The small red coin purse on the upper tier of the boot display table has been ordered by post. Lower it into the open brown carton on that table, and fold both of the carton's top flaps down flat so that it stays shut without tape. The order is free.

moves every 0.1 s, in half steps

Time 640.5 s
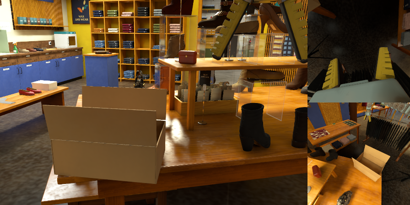C515 R539510350500600500595500470092e485444332

R500500500500500500482
R500506502504496499500
R504512499507492496500e488546511
R500522482505486495500
R492524465501476494500
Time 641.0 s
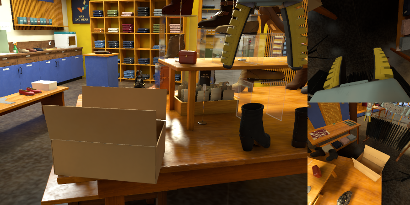C515 R539513347502600504598499478074e483453332

R487526464497470495500
R493516479496468499500e481488515
R500506492497468503500
R497498497497468503500
R499502488496474501500
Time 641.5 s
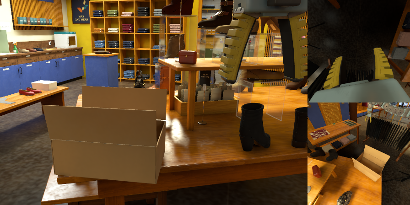C515 R537516342501600502600498508074e481457332

R496500493500480500500
R496502491500488500500
Re486434520
hold
hold
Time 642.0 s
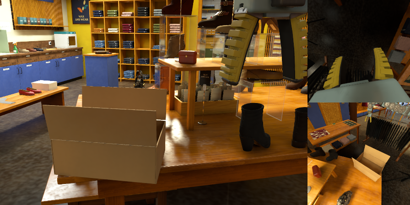C515 R537516341501600502599499515074e480451333

R494500501
hold
hold
hold
R500498502
hold
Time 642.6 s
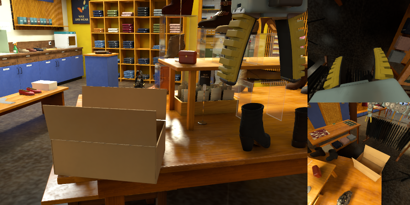C515 R537516341501600502599498515074e479450333

R500500502
hold
hold
hold
B503500501
B509500503
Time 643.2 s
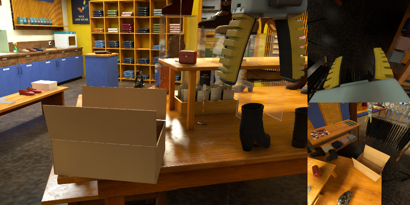C515 R537516342501600502599498515074e479450334

B515500505
B520500507
B526500509
B531500511
B536500513
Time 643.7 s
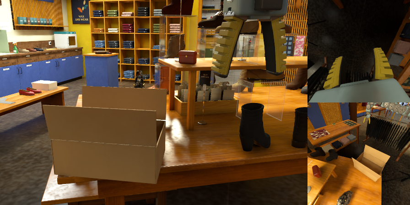C515 R538516359501600502598498518074e481450349

B541499514
B546498515
B550498517
B554497519
B558495520
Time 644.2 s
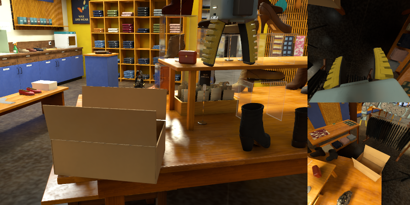C515 R540516395501600502597498524074e484450381

B561495521
B564494522
B566492523
B569490523
B570489524
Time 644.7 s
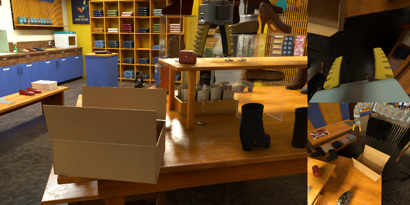C515 R542516443501600502595498532074e487450425

B571488524
B571486525
B571485525
B570484525
B569482524
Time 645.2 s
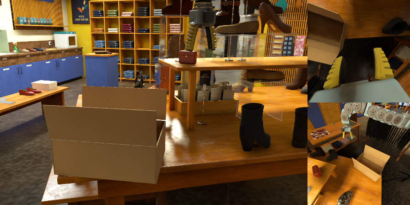C515 R542516496501600502591498541074e489450473

B568481524
B565481523
B562481522
B559481521
B556480520
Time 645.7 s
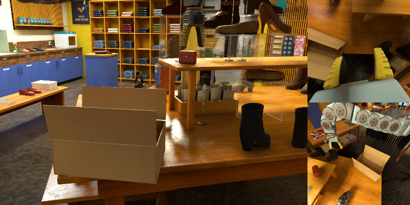C515 R542516545501600502587498549074e491450517

B553480519
B549481518
B544482517
B539483515
B535485513
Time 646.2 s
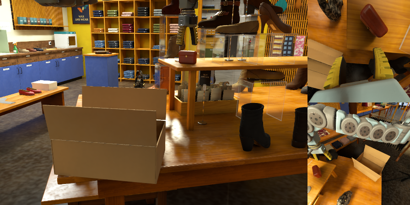C515 R541516580500600502584498555074e492450549

B531487512
B526488510
B520490508
B515493506
B510495504
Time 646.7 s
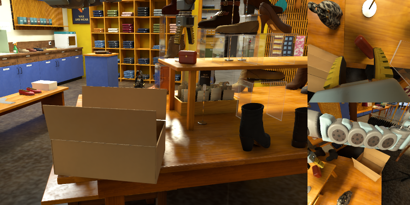C515 R540516599500600502582498558074e492450566

B505497502
hold
hold
hold
hold
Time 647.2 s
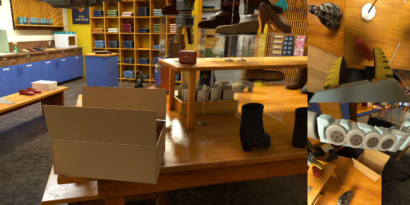C515 R540516600500600502581498558074e492450567

R502502500500494498500
R506504499497486497500
R510506500495478495500
R513506501494472493500
R514508499494470491500
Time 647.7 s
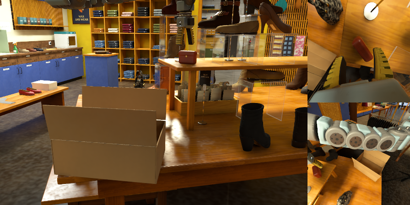C515 R542517600504600500571498570074e492452568

R513508501491470490500
R513508501491470490500
R515504503492472492500
R511500503492478494500
R507496504495484495500
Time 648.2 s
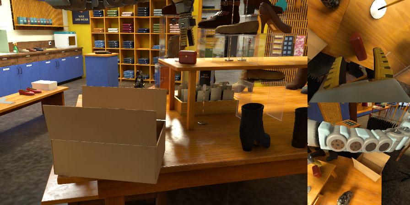C515 R545518601512599494550499587074e492455571

Re499476504
Re500474502
R500500502500500500500
hold
hold
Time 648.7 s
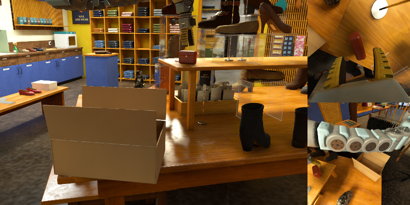C515 R546518601514599493547500588074e492455571

Re500476500
Re500476500
R500500498
R501502498
Re498478500
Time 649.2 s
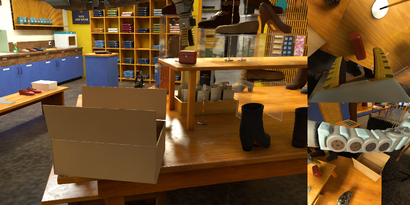C515 R546519601514599493547500588074e492456571

hold
hold
hold
R498522500
R497546503
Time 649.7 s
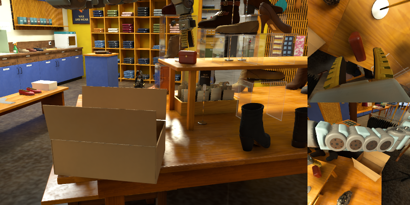C515 R546522601513599493547500588074e491454571

R497560503
R497558505
R499550504
R499538502500498500500
R500520500
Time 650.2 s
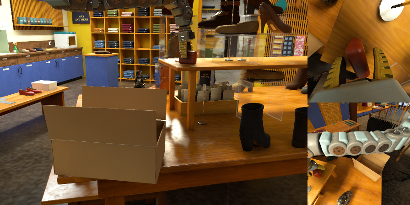C515 R545535602513599492547501588074e492463572

hold
R500500502
hold
R500500500500500500460
R500500500500500500460
R500500500500500500460
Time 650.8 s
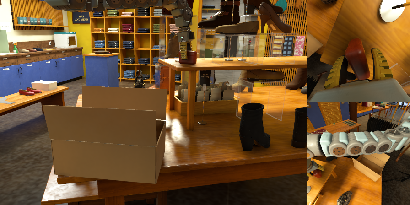C515 R545535602513599493547500588058e492463572

R500500500500500500460
R500500500500500500461
hold
R500502500
R500490498
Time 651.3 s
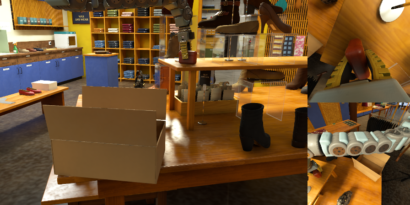C515 R545535602513599493547500588032e492463572

R498472499
R498452499502500500500
R499444496
R497452497
R500464498
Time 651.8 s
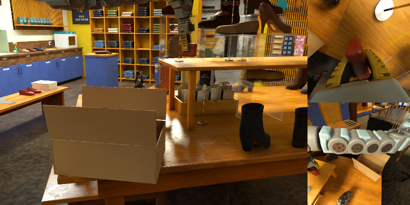C515 R544524601514599494547499589032e489457572

R502482500
R502494500
R500500498500502500500
hold
hold
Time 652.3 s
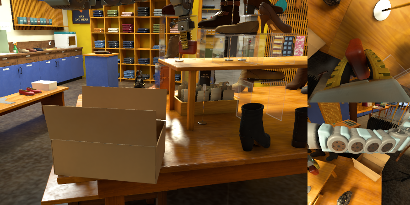C515 R544522601514599493547499588032e489456572

B499501500
B496502502
B489505506
B481510510
B473514515
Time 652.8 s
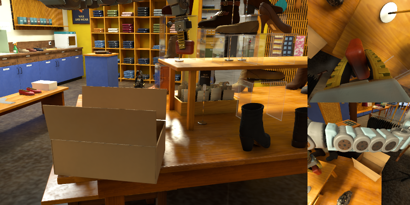C515 R539522597514599494545499589032e486455568

B466517519
B460521522
B455525524
B451529527
B447532530
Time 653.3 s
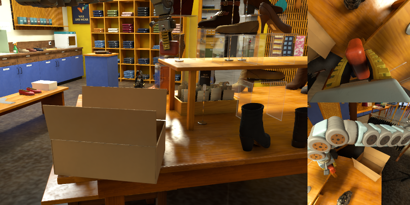C515 R516522582514599495537499593032e467456549

B444535532
B444538532
B444540533
B446540533
B448541532
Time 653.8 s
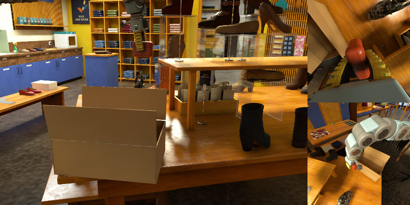C515 R483522558515599497525499597032e440456520

B451541530
B454540529
B458537527
B464534524
B470531521
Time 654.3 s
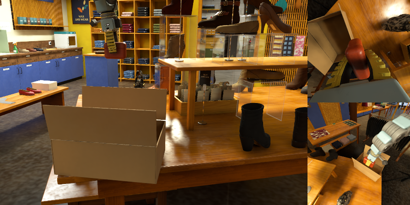C515 R455522537515599498515499599032e416456493

B475525518
B481520514
B488514509
B493508505
hold
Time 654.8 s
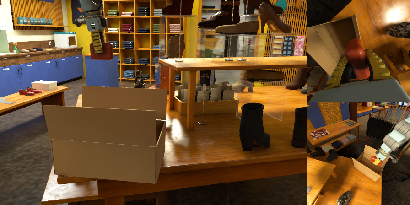C515 R445522528515599499511499599032e405456481

hold
hold
hold
hold
R506510482496508501500
R513524460495516503500
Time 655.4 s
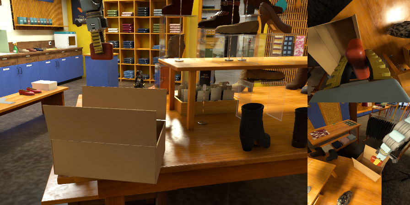C515 R445522527515599498513500599032e405456481

R520542438491524506500
R521554425487528505500
R520566419487530505500
R516574420487530505500
R512580429488526503500
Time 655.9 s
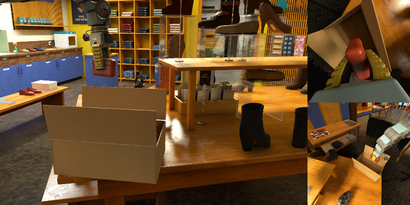C515 R451538507507599485538512592032e409467474

R507586443490522502500
R503594454494518499500
R501598463500514498500
R497602470501512498500
R496600476501510496500
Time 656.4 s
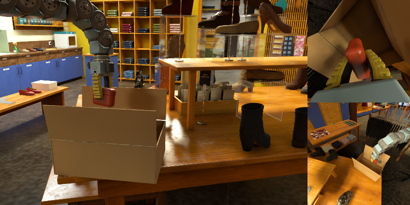C515 R451565494503598478553517583032e412482470

R495602481503510495500
R495606479503510497500
R500604482505512495500
R499600488509512494500
R498598492512514491500
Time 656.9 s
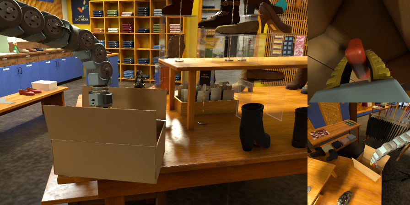C515 R450594489504598479562514577032e414501467

R501596496514514488500
R502584500516512488500
R500570500514512490500
R501544506511508493500
R501528504
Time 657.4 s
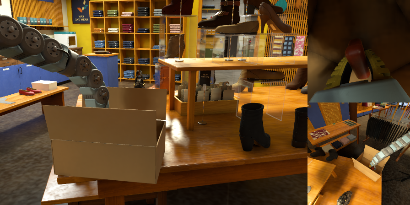C515 R450616488510599488572501570032e413518461

R501520504
R500518502
R499512502
R500504502
hold
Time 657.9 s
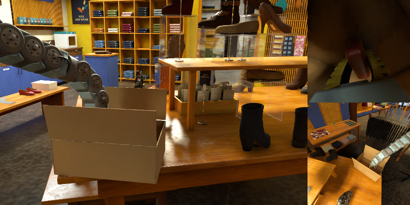C515 R450619488511599488572500570032e413522459

hold
R500506498500500500531
hold
hold
hold
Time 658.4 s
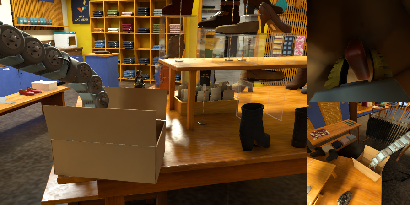C515 R450620488511599488572500570058e413523458

hold
hold
R502486500
R502462500
R501442504
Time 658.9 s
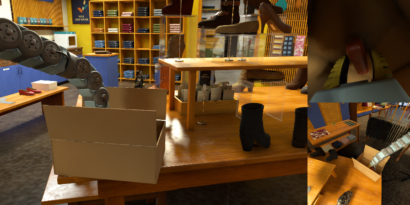C515 R450614488511599489572500570058e412519460

R499436504
R499438502499508502500
R499444502497520505500
R502440510496528507500
R502432516496534509500
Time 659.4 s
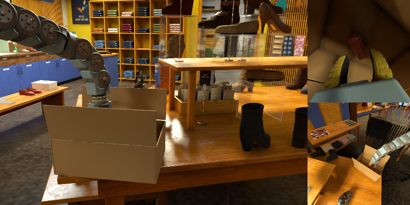C515 R450598489505599487582503558058e412503464

R497420532500532508500
R491412549505524503500
R485410559509518502500
R482410564511516502500
R483410566510514500500
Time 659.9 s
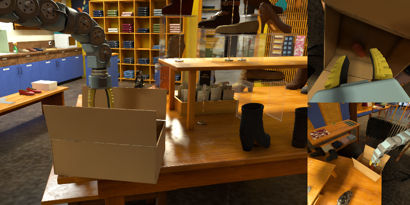C515 R447574504501600495592501540058e411487468

R481412566508514500500
R484414572510514500500
R488416577514516499500
R491430582518518498500
R499446591523520494500
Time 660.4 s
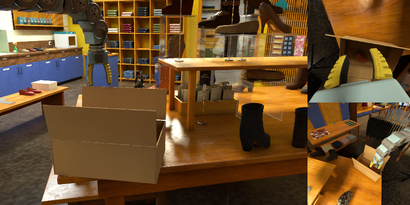C515 R443552525503600508596495526058e408475474

R507466587527520491500
R509484582529520491500
R512504567526520490500
R509520547519518491500
R506544523510518491500
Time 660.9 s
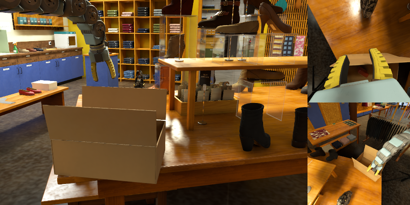C515 R445553542514596525598484506058e407477478

R504570501506522490500
R497576480501518494500
R494558465494512499500
R494540456489506505500
R494530450488504509500
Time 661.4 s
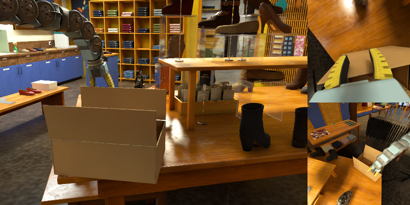C515 R444568534518597518598483495058e404487477

R491520445484502510500
R489514439480502513500
R489512437479504513500
R490514434479504513500
R488524433481502515500
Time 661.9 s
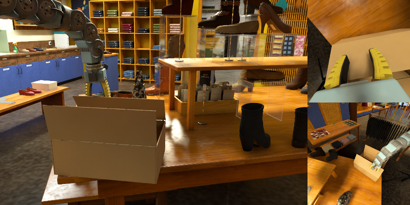C515 R442573517506600501600494494058e406485475

R489540429481502515500
R490554434482504512500
R494562450488504509500
R494554468491500506500
R498540482495500505500
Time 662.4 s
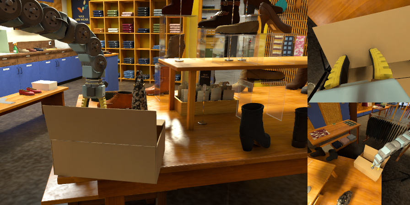C515 R439587504497599489600502492058e410493472

R500528490
R499522494499500502500
R498514499
R498512499
hold
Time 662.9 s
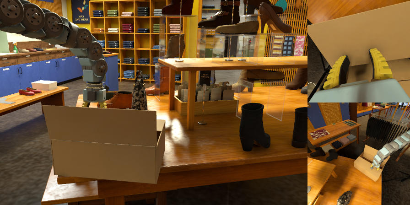C515 R440590503497599488600502492058e412497471

hold
R504496485497500505500
R517478467495500505500
R534456446493502506500
R539438441492502508500e533442482
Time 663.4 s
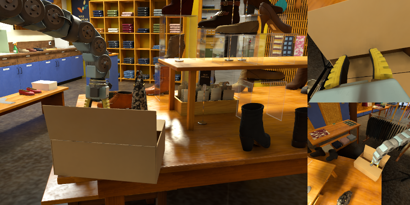C515 R444584495494599485599505491058e414491469

R544432436488502509500e537444481
R545430432487504507500
R543430432485504508500
R546428433485502508500
R545434432485502508500
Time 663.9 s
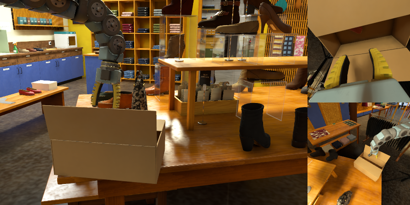C515 R457565476487596476599510487058e423477462

R545434430485502508500
R542436428485502508500
R536444426483504508500e538476480
R526452420482504512500
R515462418483502514500
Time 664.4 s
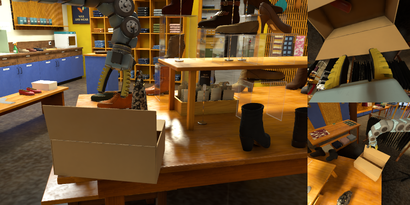C515 R466549456478591465597517483058e432470455

R501484411482502519500
R491504418482502521500
R490530434490510519500
R493552463505520511500e578456458
R499560486514522507500e578458457
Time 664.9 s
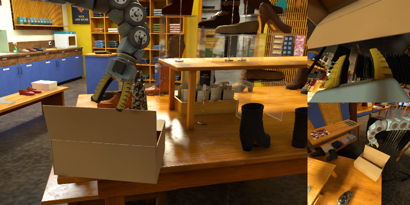C515 R465555440463585462592529473058e441472448

R496562507519522504500
R502556518516518498500
R506542534510508491500
R509530545507500488500
R505530548507498486500
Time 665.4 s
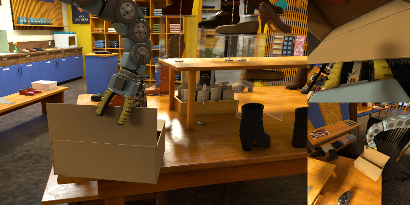C515 R465568447463589474591528468058e449474445

R510524557506498484500
R514514567508496482500
R514516575509496477500
R512526577511496477500
R512538575511496479500
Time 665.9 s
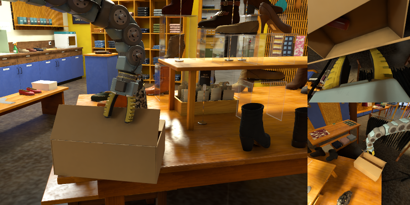C515 R469574466480596480595514473058e443478454

R510550568511496479500
R509556555512496481500
R508556541513496485500
R505546521510498489500
R503530512507498494500
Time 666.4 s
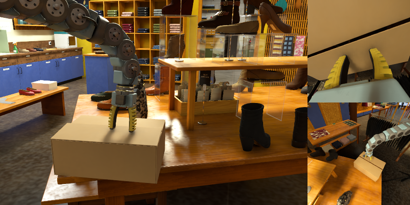C515 R471588477492599487597505476058e438491458

R502522510505498497500
R501520504503500497500
R500514502
hold
hold
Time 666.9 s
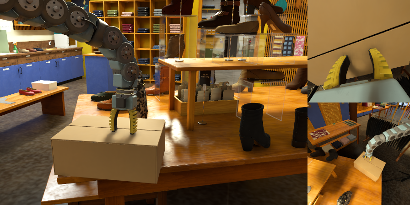C515 R472590478495599488597502475057e437493457

R494508501500498502533
R495492503
R499468502499498504500
R507438502
R503418505499500506500
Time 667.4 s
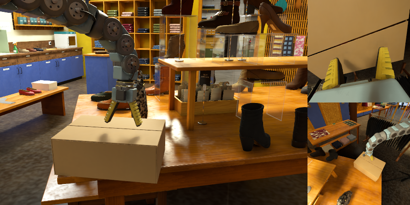C515 R471581479493599489597504476092e437487458

R500410508498500507500
R505412503495500505500
R503430505
R502454501497500503500e505468503
R500476500497500503500
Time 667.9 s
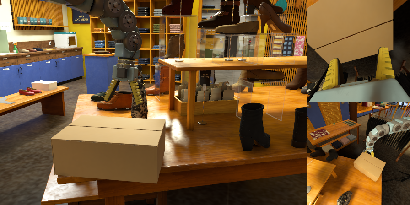C515 R472563480490599487597507476092e437472459

hold
R500498500
hold
hold
hold
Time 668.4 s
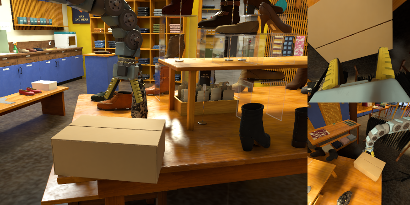C515 R472563480490598486597507476092e438471459

hold
hold
hold
hold
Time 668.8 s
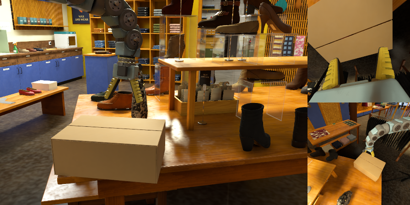C515 R472562480490598486597507476092e438471459

hold
hold
hold
hold
hold
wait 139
done
